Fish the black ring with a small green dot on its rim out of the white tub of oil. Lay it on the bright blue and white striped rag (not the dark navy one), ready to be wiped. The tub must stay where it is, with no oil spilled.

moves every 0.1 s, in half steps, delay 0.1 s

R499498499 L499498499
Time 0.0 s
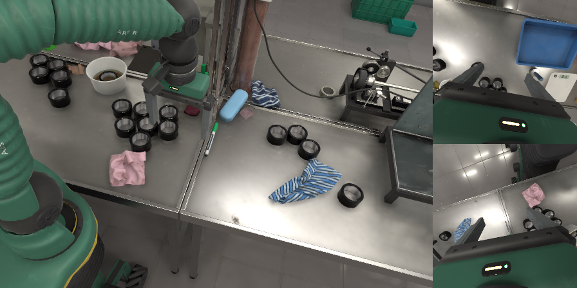C552 R489641371500600500405500532110e432556320 L341653446500600500405500532110e335559373

B500500504
B500499515
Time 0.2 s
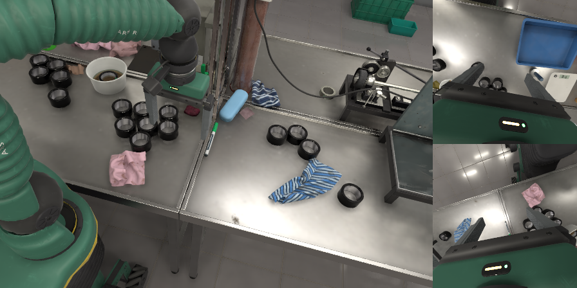C552 R489641371500600500405500531110e432556321 L340653446500600500405500531110e335559373

B501498529
B502497542
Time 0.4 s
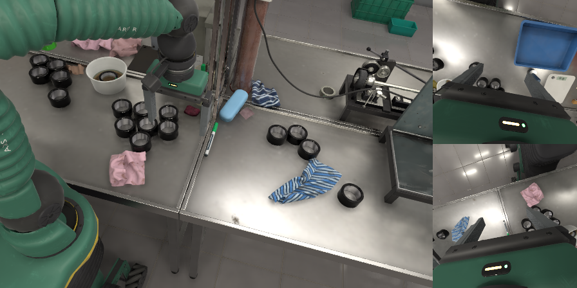C552 R488641374500600500404500528110e432556322 L337653445500600500404500528110e334559372

B502497554
B502497563
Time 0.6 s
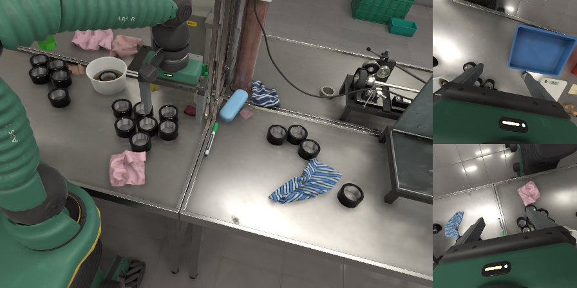C552 R485641382500600500402500521110e432556325 L329653442500600500402500521110e331559369

B502496568
B502496571
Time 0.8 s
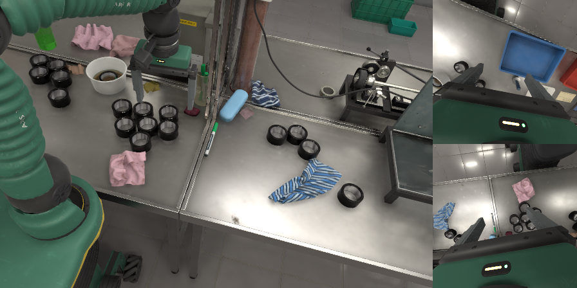C552 R478641393500600500401500511110e432556331 L317653437500600500401500511110e327559365

B502496570
B502496565
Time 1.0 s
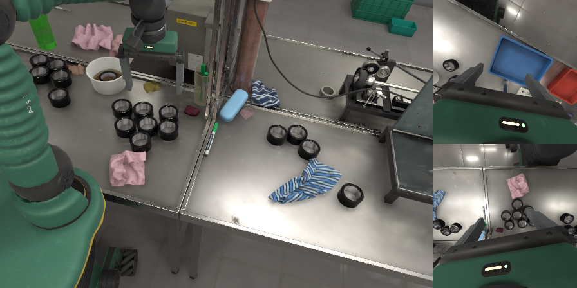C552 R471641404500600500400500500110e432556337 L306653430500600500400500500110e324559359

B502497558
B502497548
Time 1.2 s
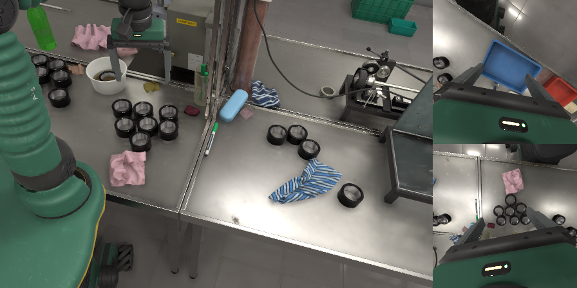C552 R463641413500600500400500491110e431556343 L296653423500600500400500491110e321559354

B501498536
B500499522
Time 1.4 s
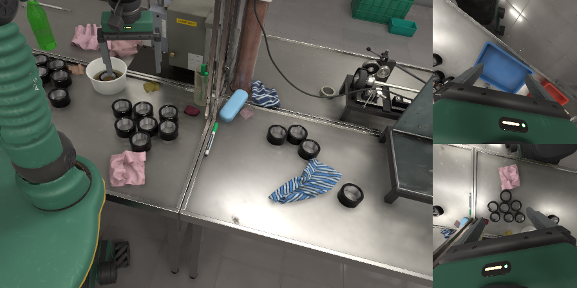C552 R457641419500600500401500484110e429556347 L290653417500600500401500484110e319559350

hold
hold
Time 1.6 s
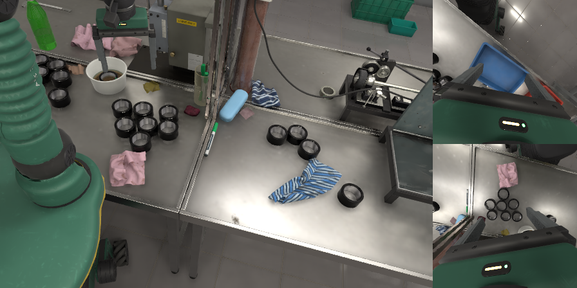C552 R454641421500600500402500481110e428556349 L287653415500600500402500481110e318559348

L501496499
hold
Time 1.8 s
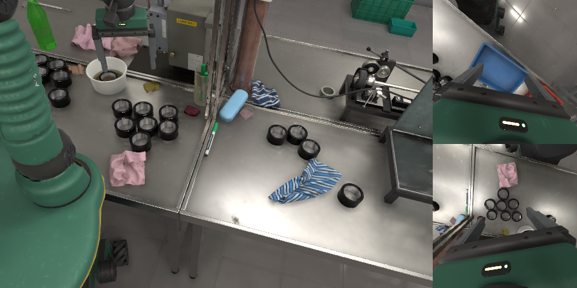C552 R454641421500600500402500481110e428556349 L288653415500600500402500481110e318559348

hold
hold
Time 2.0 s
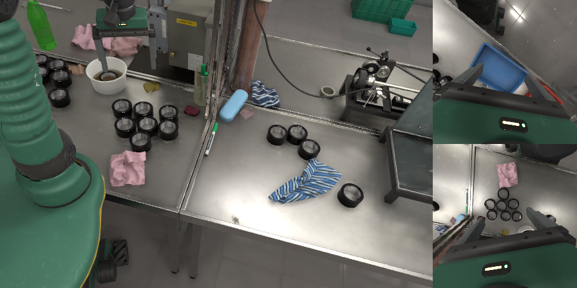C552 R455641421500600500402500481110e428556349 L288653415500600500402500481110e318559348

R488508519500500500469
R477520541
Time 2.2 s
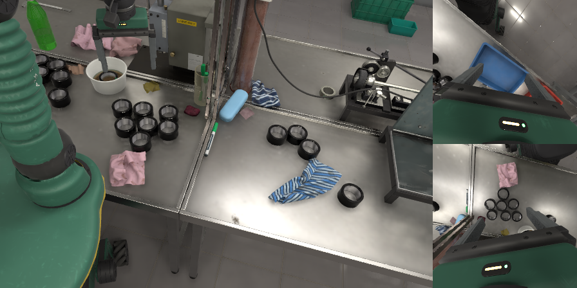C552 R454641421500600500402500482109e428556349 L288653415500600500402500482110e318559348

R464532562
R458538575
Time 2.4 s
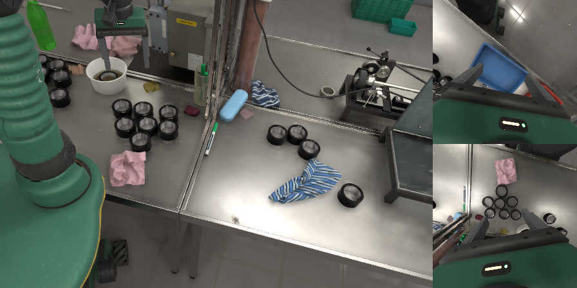C552 R451644427500600499402500482081e429556354 L288653415500600500402500482110e318559348

R454540582
R453540584
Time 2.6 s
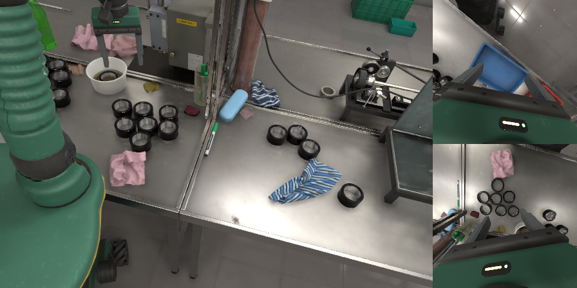C552 R447649435500600499402500482079e428557361 L288653415500600500402500482110e318559348

R451540582
R451542582
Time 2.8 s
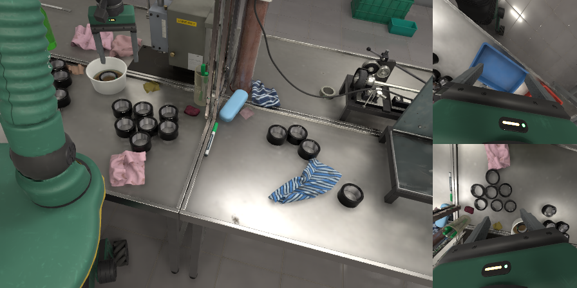C552 R442653444500600499402500482079e428560370 L288653415500600500402500482110e318559348

R453542584
R454542585
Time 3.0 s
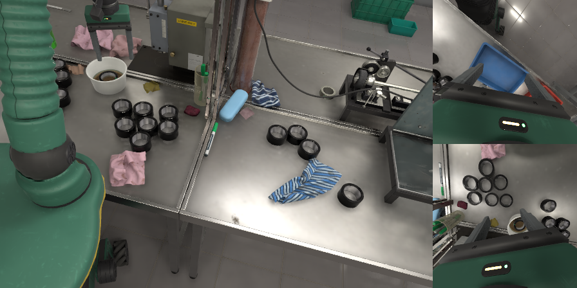C552 R437658453500600499402500482079e427563379 L288653415500600500402500482110e318559348

R453542584
R454544582
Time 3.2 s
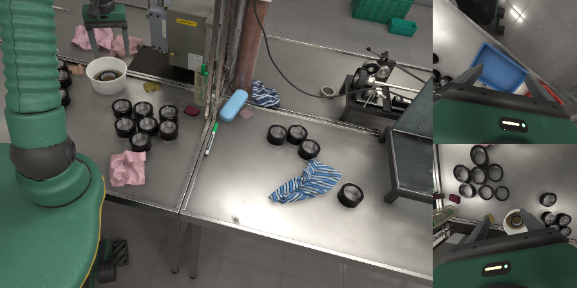C552 R432663462500600498402500481079e425568387 L288653415500600500402500482110e318559347

R455548581
R458556575
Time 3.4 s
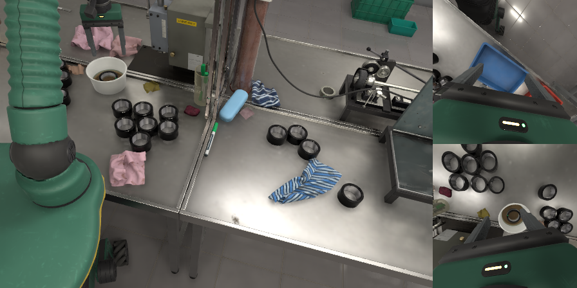C552 R427668471500600499402500482079e424574395 L288653415500600500402500482110e318559347

R466566563
R473570548
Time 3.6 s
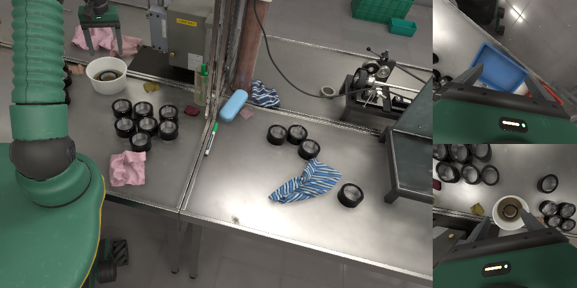C552 R423675479500600498402500482079e422582403 L288653415500600500402500482110e318559347

R483564528
R492552512
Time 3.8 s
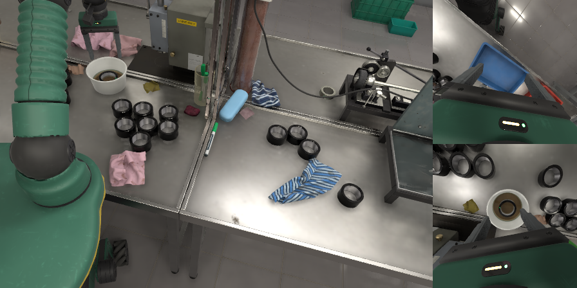C552 R420683483500600498402500482079e421589409 L288653415500600500402500482110e318559347

R499528501
hold
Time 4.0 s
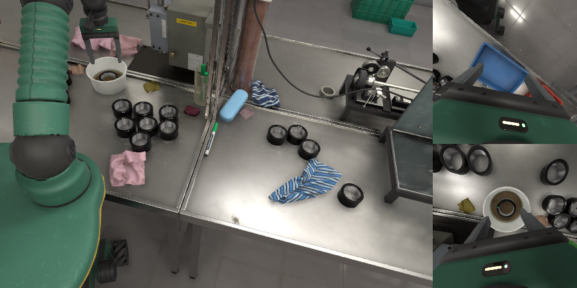C552 R420688484500600499402500482079e420592411 L288653415500600500402500482110e318559347

hold
hold
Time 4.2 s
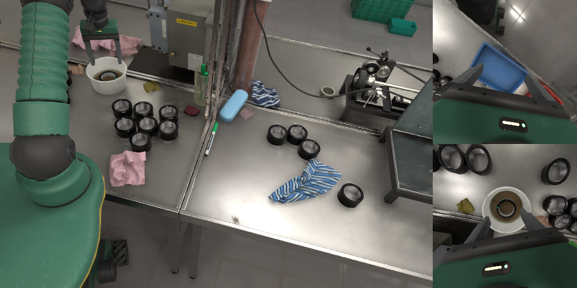C552 R420688484500600499402500482079e420592411 L288653415500600500402500482110e318559347

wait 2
R501496499
R501494499
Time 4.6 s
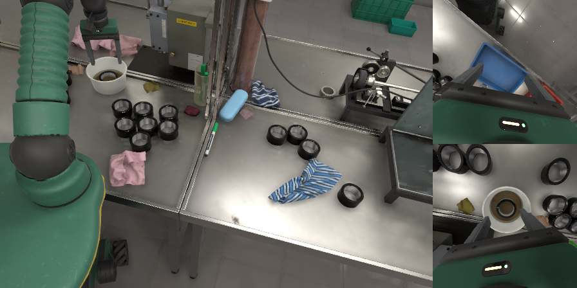C552 R420688484500600500402500482079e420592411 L288653415500600500402500482110e318559347

hold
R500496497
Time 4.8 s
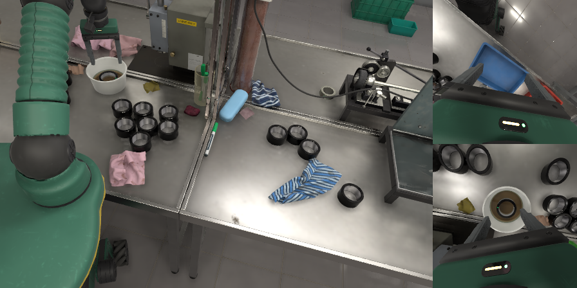C552 R420688484500600500402500482079e420592411 L288653415500600500402500482110e318559347

hold
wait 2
R497514495
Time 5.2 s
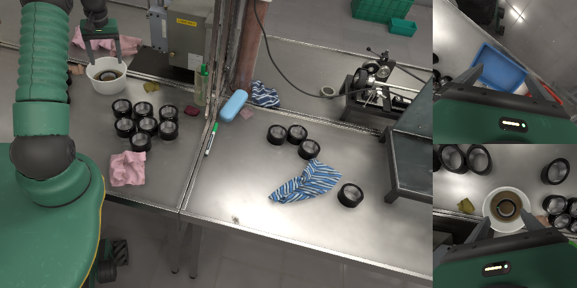C552 R420688484500600500402500482079e420592411 L288653415500600500402500482110e318559347

R491534492
R493550493
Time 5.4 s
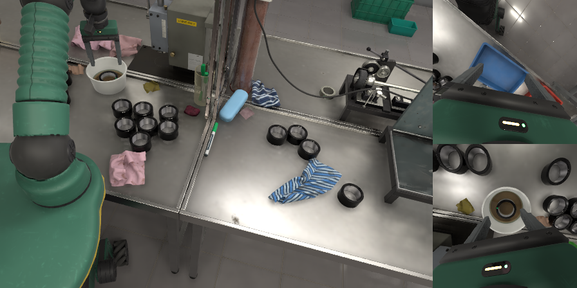C552 R419690484500600500402500482079e420592411 L288653415500600500402500482110e318559347

R497554497
R500556497
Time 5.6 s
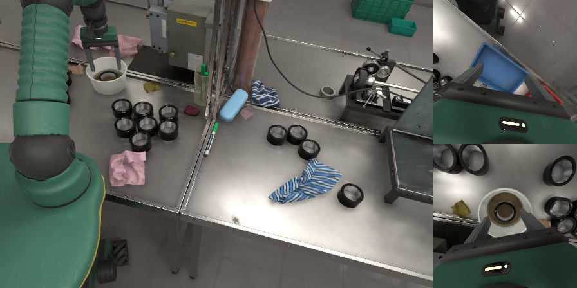C552 R418696484500600499402500482079e419594412 L288653415500600500402500482110e318559347

R500552497
R500542497
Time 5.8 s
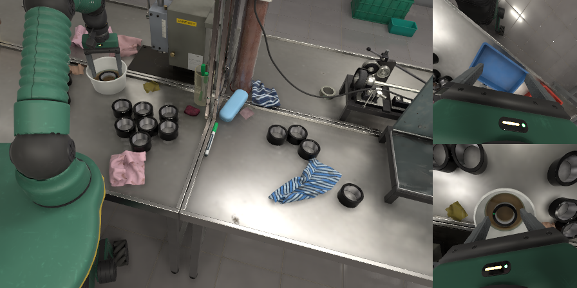C552 R418702483500600499402500482079e419597414 L288653415500600500402500482110e318559347

R501532499
R501516499
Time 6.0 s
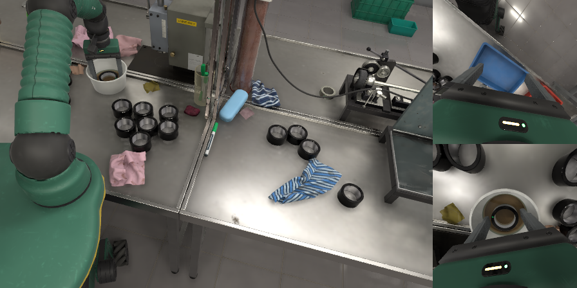C552 R418707483500600499402500482079e419600415 L288653415500600500402500482110e318559347

hold
hold
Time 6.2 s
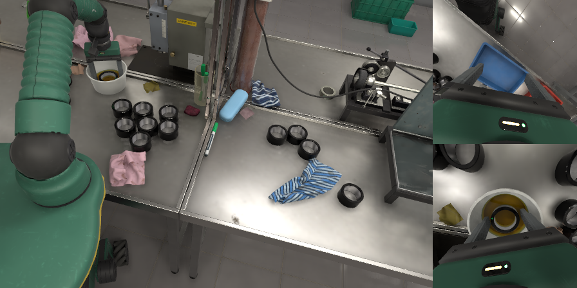C552 R418709483500600500402500482079e419601416 L288653415500600500402500482110e318559347

R500496497500500500475
hold
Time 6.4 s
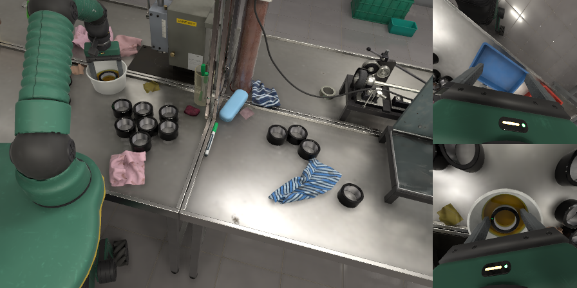C552 R418708483500600500402500482079e419601415 L288653415500600500402500482110e318559347

hold
hold
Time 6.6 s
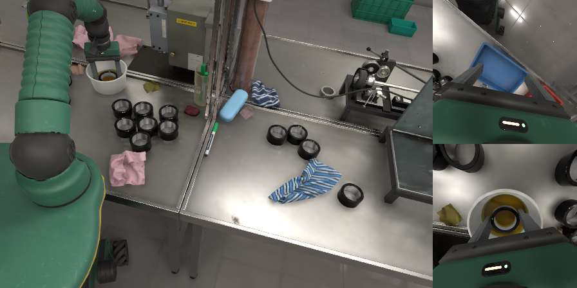C552 R418708483500600499402500482068e419601416 L288653415500600500402500482110e318559347

hold
hold
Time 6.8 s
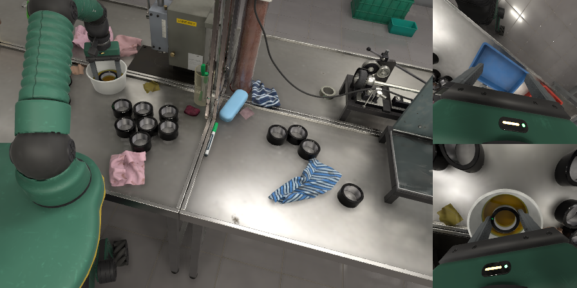C552 R418708483500600499402500482068e419601416 L288653415500600500402500482110e318559347

R500486500
R500472500
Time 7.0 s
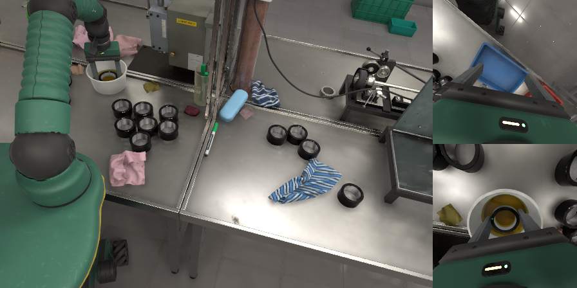C552 R418708483500600499402500482067e419601415 L288653415500600500402500482110e318559347

R501460499
R500454497
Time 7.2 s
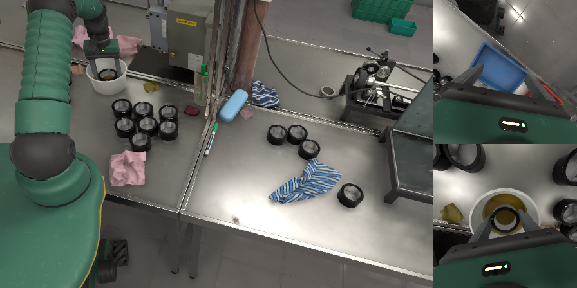C552 R418705484500600500402500482067e419600415 L288653415500600500402500482110e318559347

R500444497
R501438499
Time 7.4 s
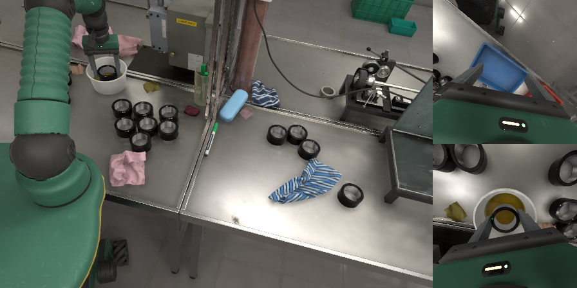C552 R418700483500600500402500482067e419597414 L288653415500600500402500482110e318559347

R505430494
R512428487
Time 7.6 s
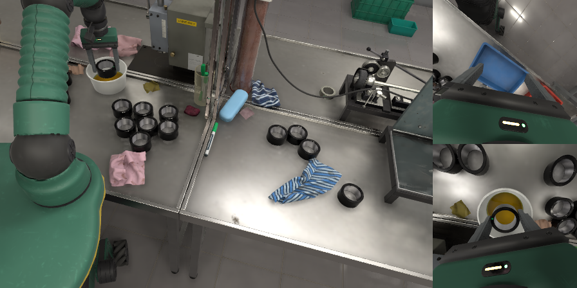C552 R418694483500600500402500482067e420594412 L288653415500600500402500482110e318559347

R529438467
R548454449500500500500
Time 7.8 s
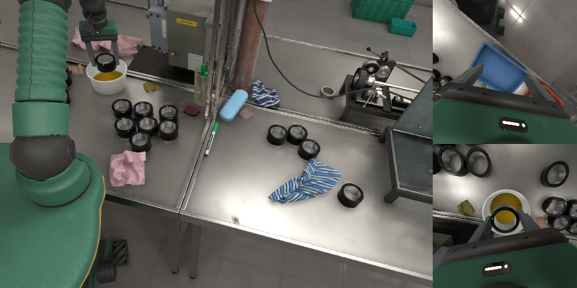C552 R420686482500600500402500481067e420590410 L288653415500600500402500482110e318559347

R564474434
R573488423
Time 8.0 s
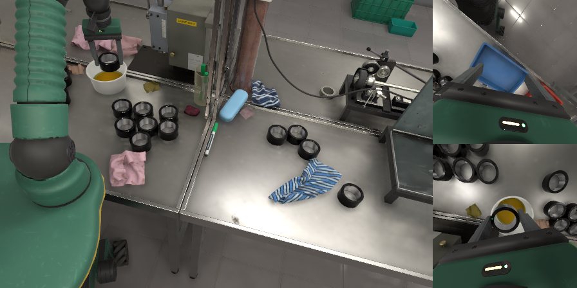C552 R426683476500600501402500481067e422584405 L288653415500600500402500482110e318559347

R577496419
R577498419
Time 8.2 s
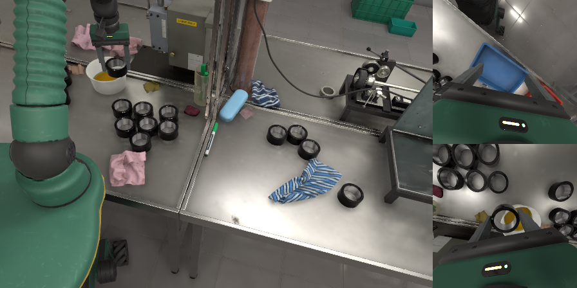C552 R434682468500600501402500481067e426578400 L288653415500600500402500482110e318559347

R577498419
R579496417
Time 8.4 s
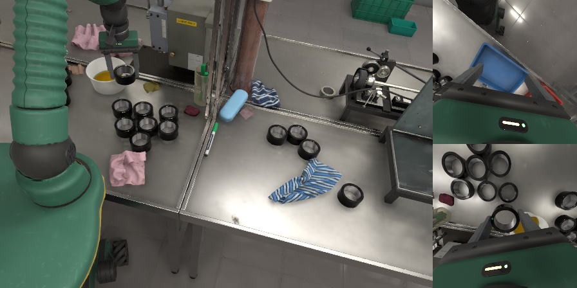C552 R442682459500600501402500481067e429573395 L288653415500600500402500482110e318559347

R577496416
R577498416
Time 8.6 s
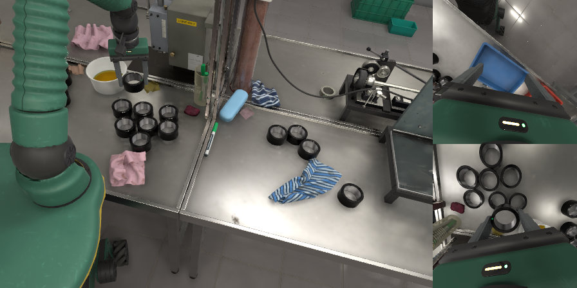C552 R450682451500600501402500481067e432570390 L288653415500600500402500482110e318559347

R579498417
R579498417
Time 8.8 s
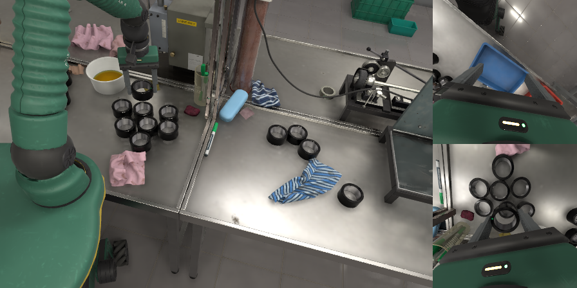C552 R458683442500600500402500481067e435567385 L288653415500600500402500482110e318559348

R577496419
R577496419
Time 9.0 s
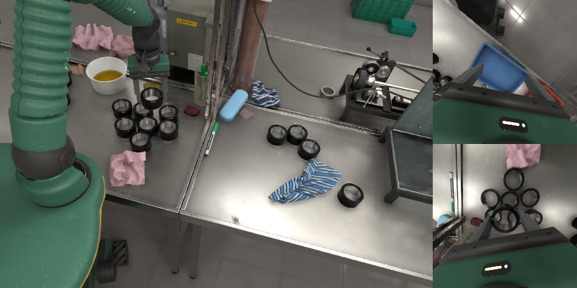C552 R467683433500600500402500481067e437565380 L288653415500600500402500482110e318559348

R577496419
R576498417
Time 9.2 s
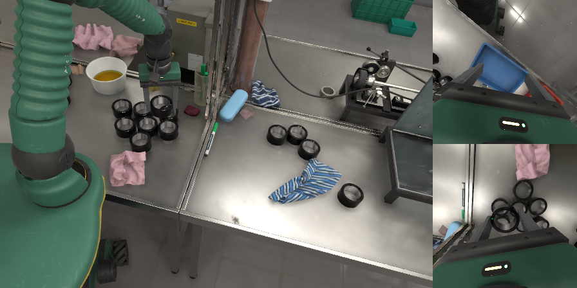C552 R475682425500600500402500481067e440564377 L288653415500600500402500482110e318559348

R573498420
R572498425
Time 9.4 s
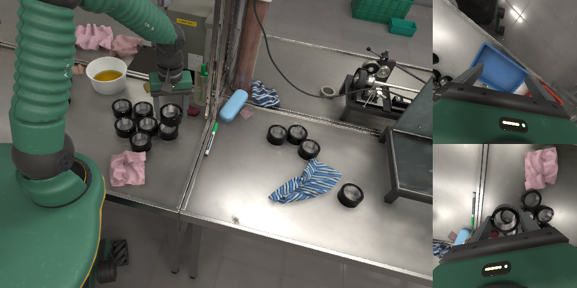C552 R483683416500600500402500481067e442563373 L288653415500600500402500482110e318559348

R561496437
R547496450
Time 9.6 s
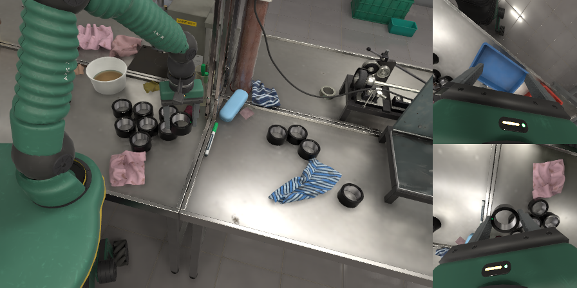C552 R490683409499600500402500481067e445563371 L288653415500600500402500482110e318559348

R525496472
R508496488
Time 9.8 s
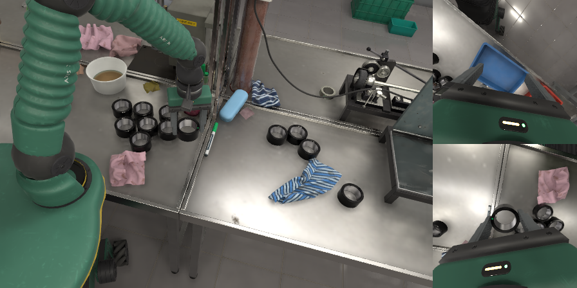C552 R495683404500600500402500482067e447563370 L288653415500600500402500482110e318559348

hold
hold
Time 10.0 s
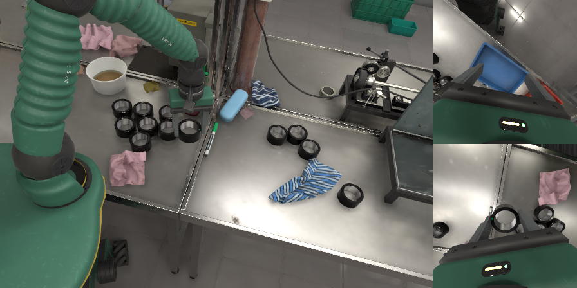C552 R495683404500600500402500482067e447563369 L288653415500600500402500482110e318559348

hold
hold
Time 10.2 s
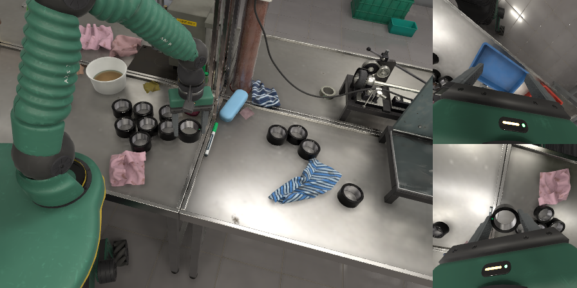C552 R495683404500600500402500482067e447563369 L288653415500600500402500482110e318559348

hold
R497496500
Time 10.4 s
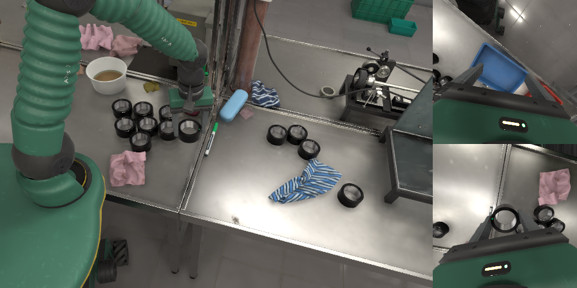C552 R495683404500600500402500482067e447563369 L288653415500600500402500482110e318559348

hold
hold
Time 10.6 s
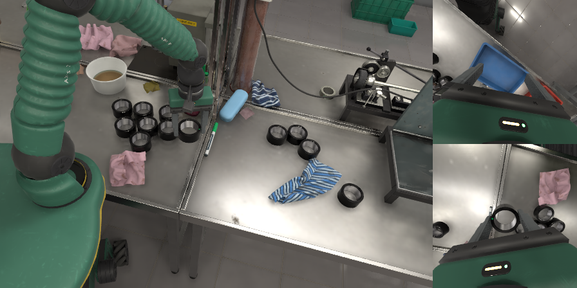C552 R495683404500600500402500482067e447563369 L288653415500600500402500482110e318559348

hold
hold
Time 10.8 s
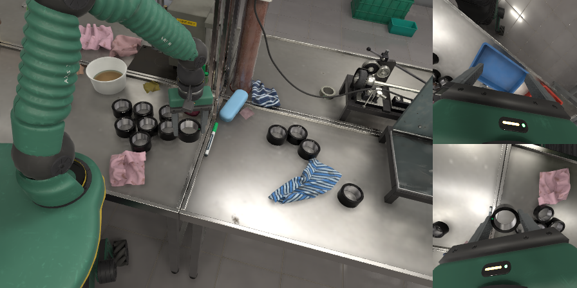C552 R495683404500600500402500482067e447563370 L288653415500600500402500482110e318559348

hold
hold
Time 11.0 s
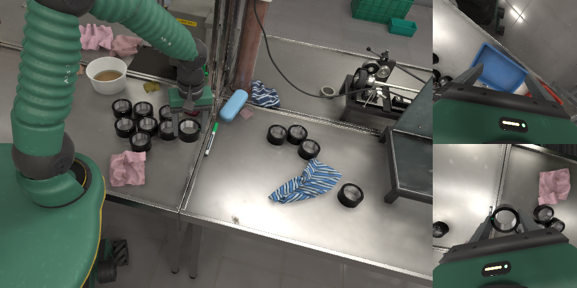C552 R495683404500600500402500482067e447563370 L288653415500600500402500482110e318559348

B499499500
B496491498
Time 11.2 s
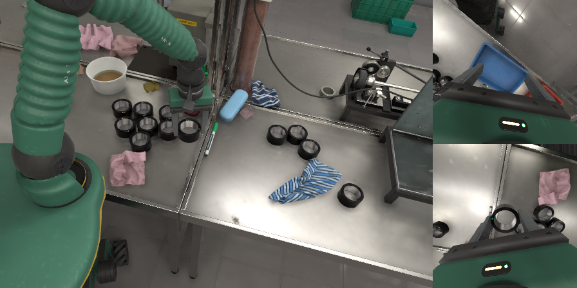C552 R495683404500600500402500482067e447563370 L288653415500600500402500482110e318559348

B490477496
B483464494
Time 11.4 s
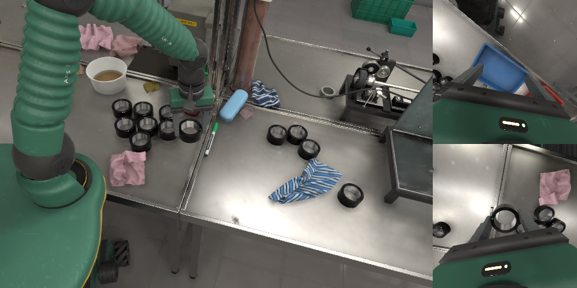C552 R497682403501600500402501482067e449563369 L289654415501600500402501482110e320559347

B479455491
B478452490
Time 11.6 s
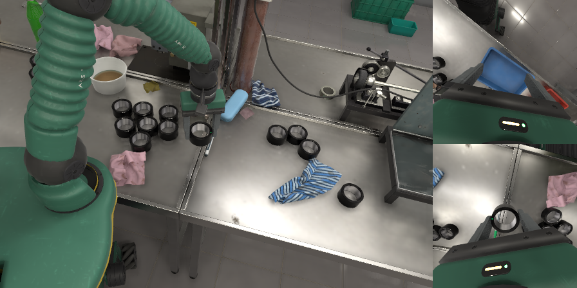C552 R507682399501600500401501483067e458563366 L300654413501600500401501483110e328559346

R507502498 B479455491
B482463493
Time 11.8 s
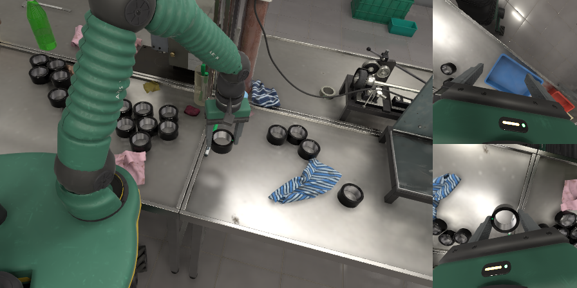C552 R522683394499600500401499485067e470563363 L316653411500600500401500485110e341559343

B488476495
B495491498
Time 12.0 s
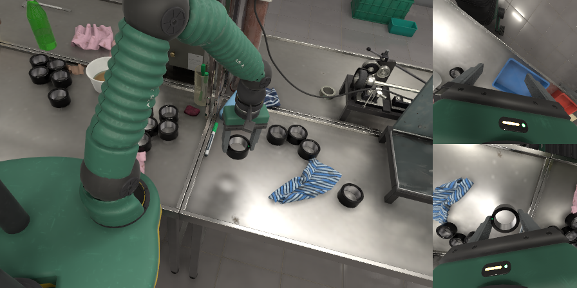C552 R532684390499600500401499486067e480563359 L326652410499600500401499485110e350559342

hold
hold
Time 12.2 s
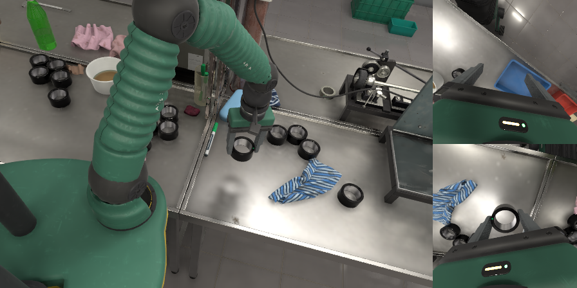C552 R533683390499600500401499486067e482562357 L326653409499600500401499486110e352559341

hold
hold
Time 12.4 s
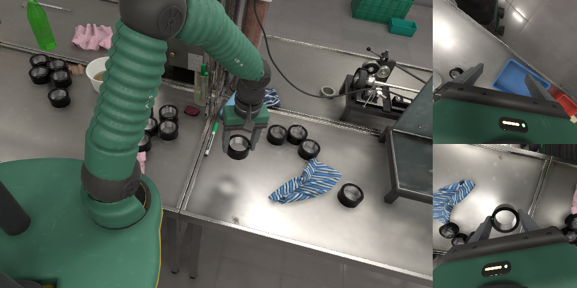C552 R530682390501600500401501486067e481562357 L323654410500600500401500485110e352559341

hold
hold
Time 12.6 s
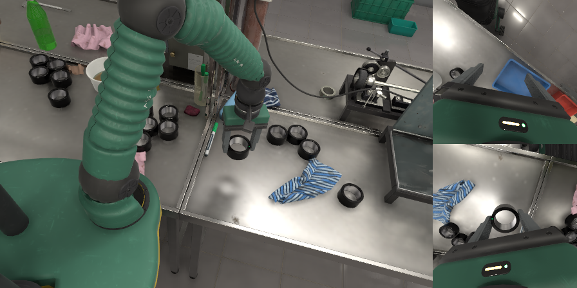C552 R531682390500600500401500486067e482562357 L324653410500600500401500486110e352559341

hold
hold
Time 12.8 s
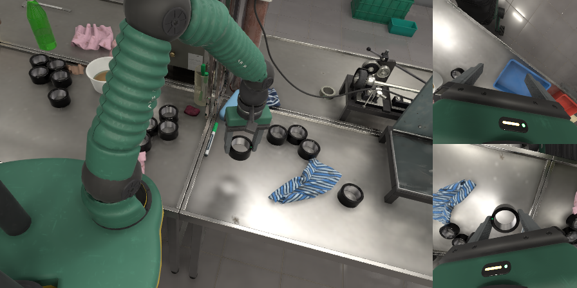C552 R532683390500600500401500486067e482563358 L325653410500600500401500486110e352559341

hold
hold
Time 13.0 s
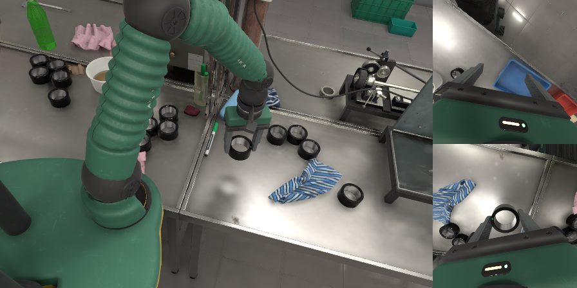C552 R531683390500600500401500486067e482563358 L325653410500600500401500486110e352559341

R525498496
R553502494
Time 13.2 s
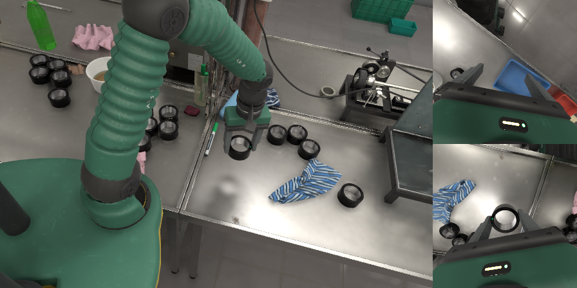C552 R532683390500600500401500486067e482563358 L325653410500600500401500486110e352559341

R576504492
R591504490
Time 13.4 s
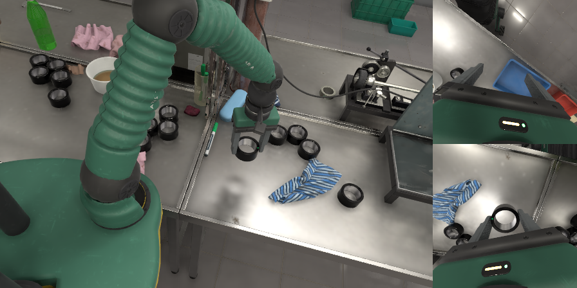C552 R538683389499600500401499486067e485564359 L325653410500600500401500486110e352559341

R600504490
R604506491
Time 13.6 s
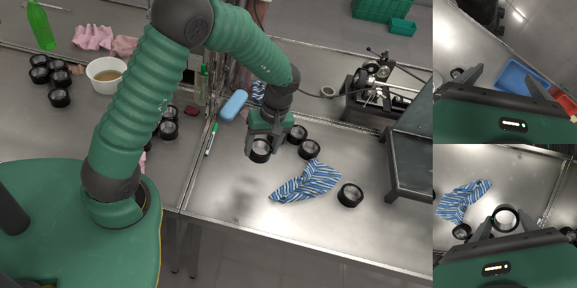C552 R549684388499600499401499486067e491567361 L325653410500600500401500486110e352559341

R604506491
R604504491
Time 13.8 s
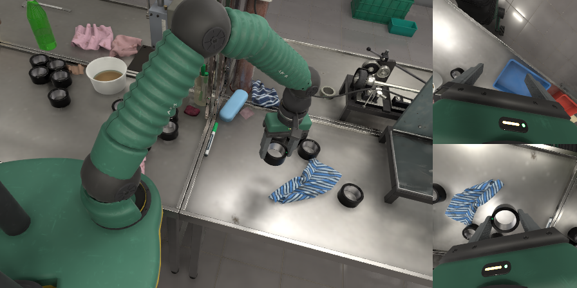C552 R560685388499600500401499486067e498572363 L325653410500600500401500486110e352559341

R603504489
R601506491
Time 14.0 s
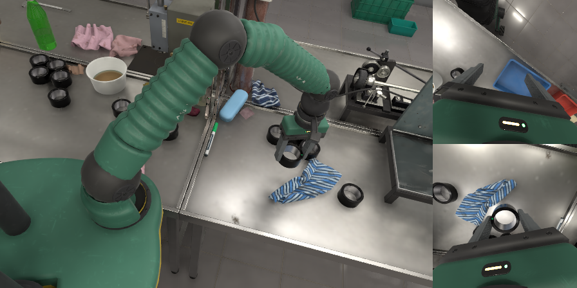C552 R571686387499600499401499486067e505578364 L325653410500600500401500486110e352559341

R599512491
R592522493
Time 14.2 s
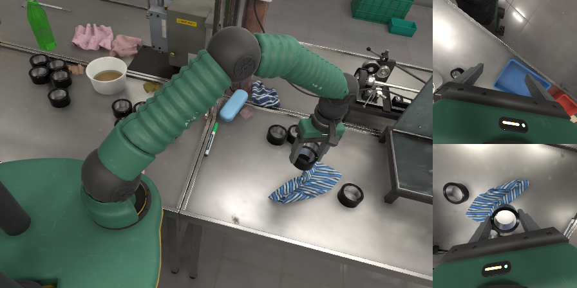C552 R582687386499600499401499486067e513585364 L325653410500600500401500486110e352559341

R573540493
R552554495
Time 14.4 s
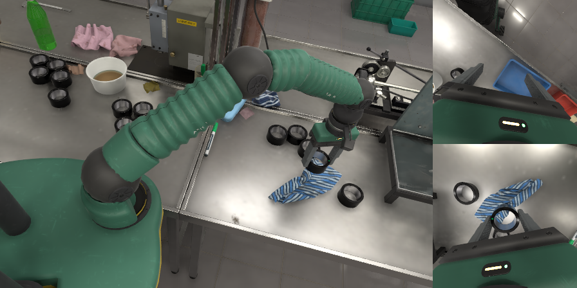C552 R591690385499600500401499486067e520593364 L325653410500600500401500486110e352559341

R530558497
R513554498
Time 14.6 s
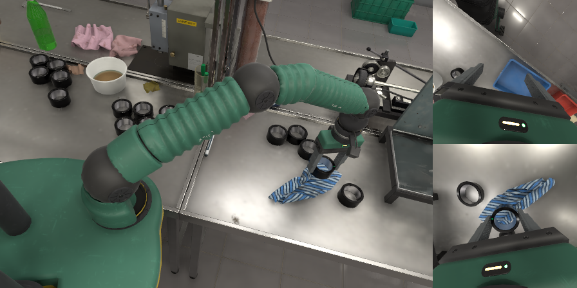C552 R596697385499600500401499486067e524602364 L325653410500600500401500486110e352559341

R503546500
R499536499
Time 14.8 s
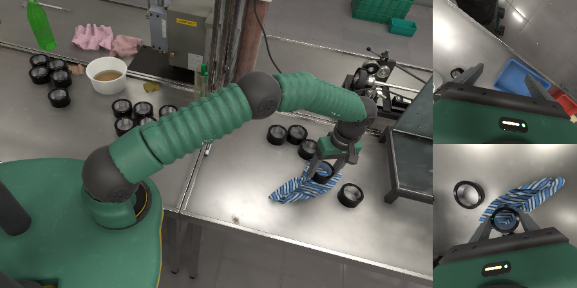C552 R597703384499600500401499486067e526606364 L325653410500600500401500486110e352559341

R499526499
R499518499
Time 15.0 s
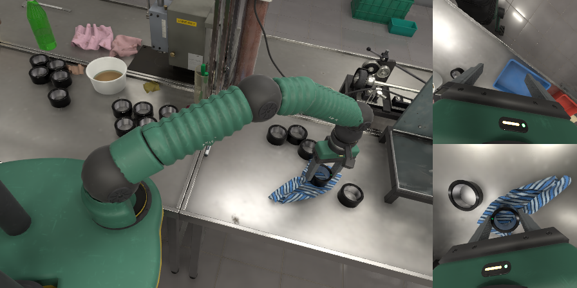C552 R597707384500600500401500486067e527609364 L325653410500600500401500486110e352559341

hold
R497500497
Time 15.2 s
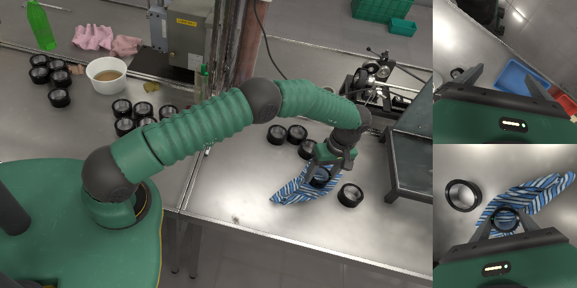C552 R597709385500600500401500486067e528610364 L325653410500600500401500486110e352559341

hold
hold
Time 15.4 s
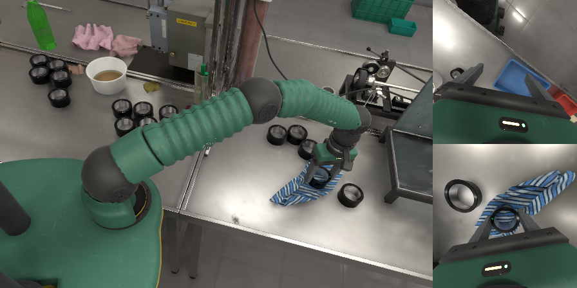C552 R597709384500600500401500486067e528610364 L325653410500600500401500486110e352559341

hold
R499498499500500500516
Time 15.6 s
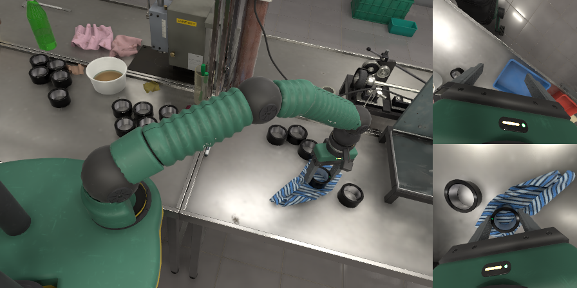C552 R597709384500600500401500486067e528610364 L325653410500600500401500486110e352559341

hold
hold
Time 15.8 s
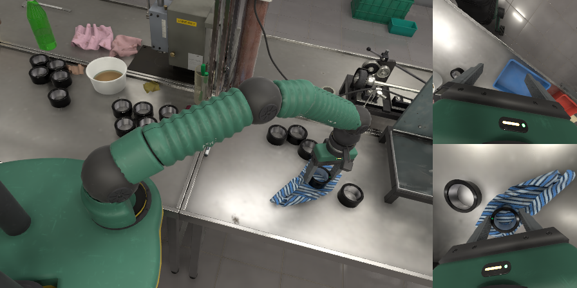C552 R597709384500600500401500486080e528610364 L325653410500600500401500486110e352559341

hold
R499490499
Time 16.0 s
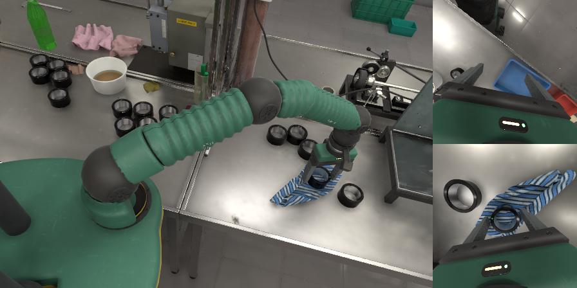C552 R597709385500600500401500486083e528610364 L325653410500600500401500486110e352559341

R499468499
R497442497
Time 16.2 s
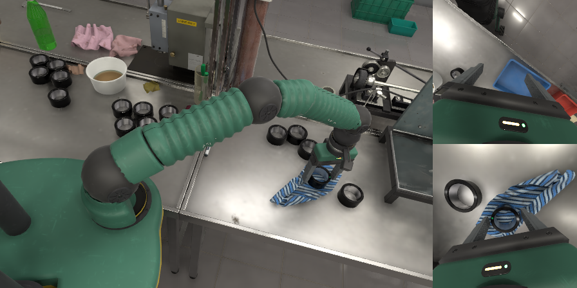C552 R597708385500600500401500486083e528610364 L325653410500600500401500486110e352559341

R493416496
R485400492
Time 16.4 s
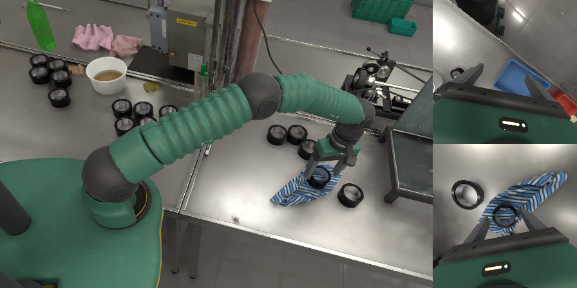C552 R597702385500600500401500486083e527607364 L325653410500600500401500486110e352559341

R469398486
R453404480
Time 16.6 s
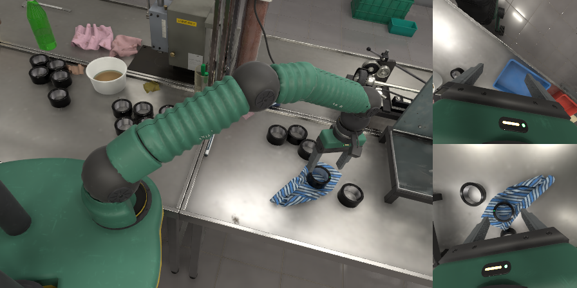C552 R595691384500600500401500486083e524600363 L325653410500600500401500486110e352559341

R449418479
R453436480
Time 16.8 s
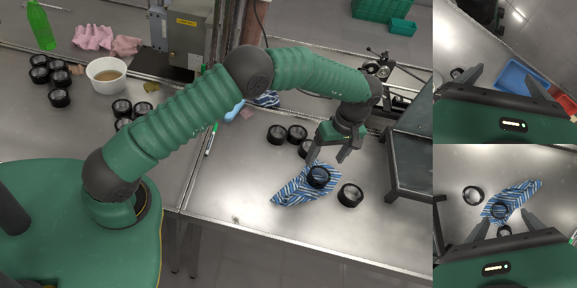C552 R590682382501600500401501486083e519591362 L325653410500600500401500486110e352559341

R471462488
R490486494
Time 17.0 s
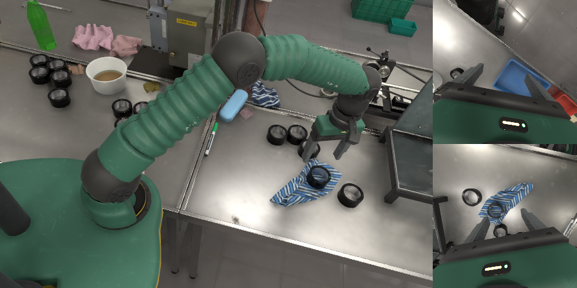C552 R586676380501600500401501486083e514584360 L325653410500600500401500486110e352559341

hold
hold
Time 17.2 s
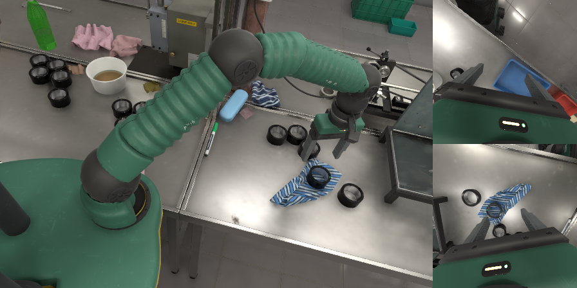C552 R585675380500600500401500486083e513583360 L325653410500600500401500486110e352559341

hold
hold
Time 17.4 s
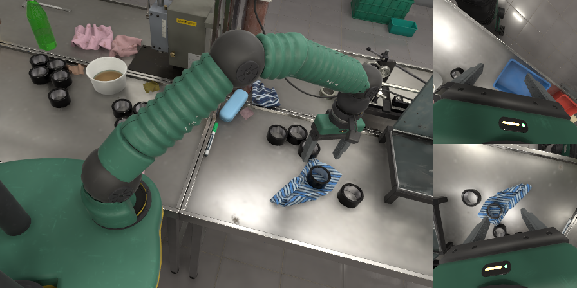C552 R586676380500600500401500486083e514583360 L325653410500600500401500486110e352559341

hold
hold
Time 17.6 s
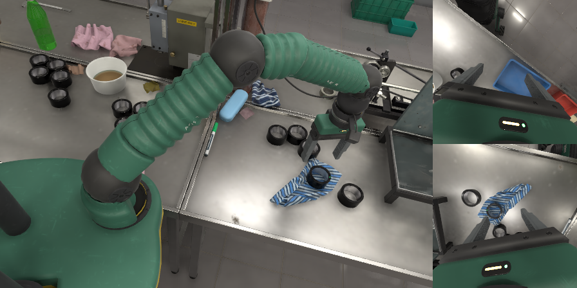C552 R586676380500600500401500486083e514583360 L325653410500600500401500486110e352559341

hold
hold
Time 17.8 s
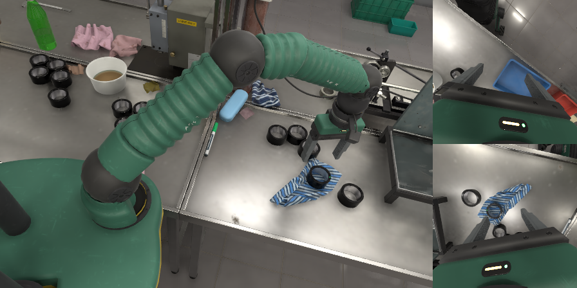C552 R585676380500600500401500486083e514583360 L325653410500600500401500486110e352559341

hold
hold
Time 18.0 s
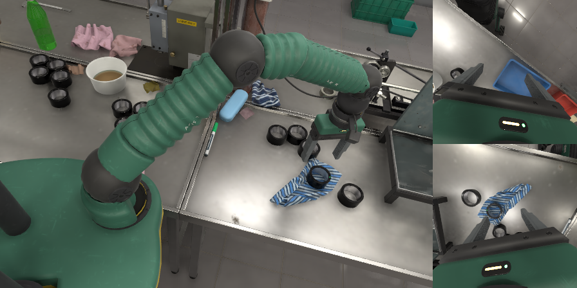C552 R585676380500600500401500486083e514583360 L325653410500600500401500486110e352559341

hold
hold
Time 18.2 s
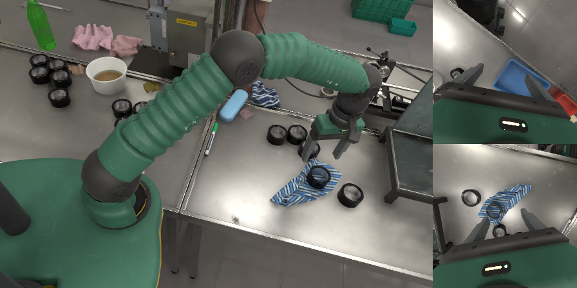C552 R585676380500600500401500486083e514583360 L325653410500600500401500486110e352559341

hold
hold
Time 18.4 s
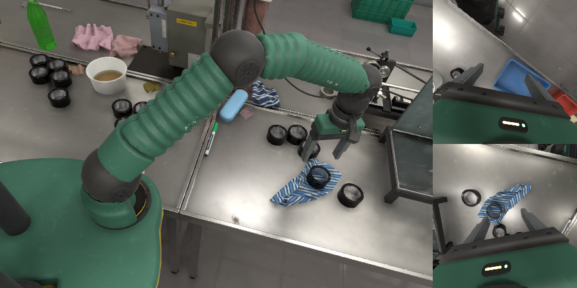C552 R585676380500600500401500486083e514583360 L325653410500600500401500486110e352559341

hold
hold
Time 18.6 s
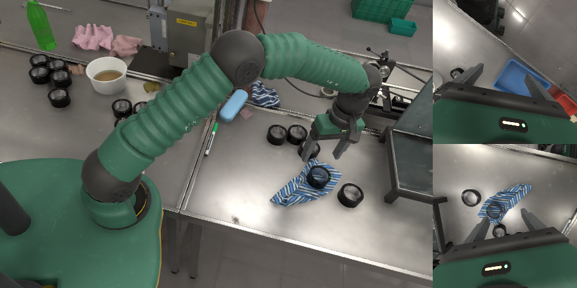C552 R585676380500600500401500486083e514583360 L325653410500600500401500486110e352559341

done
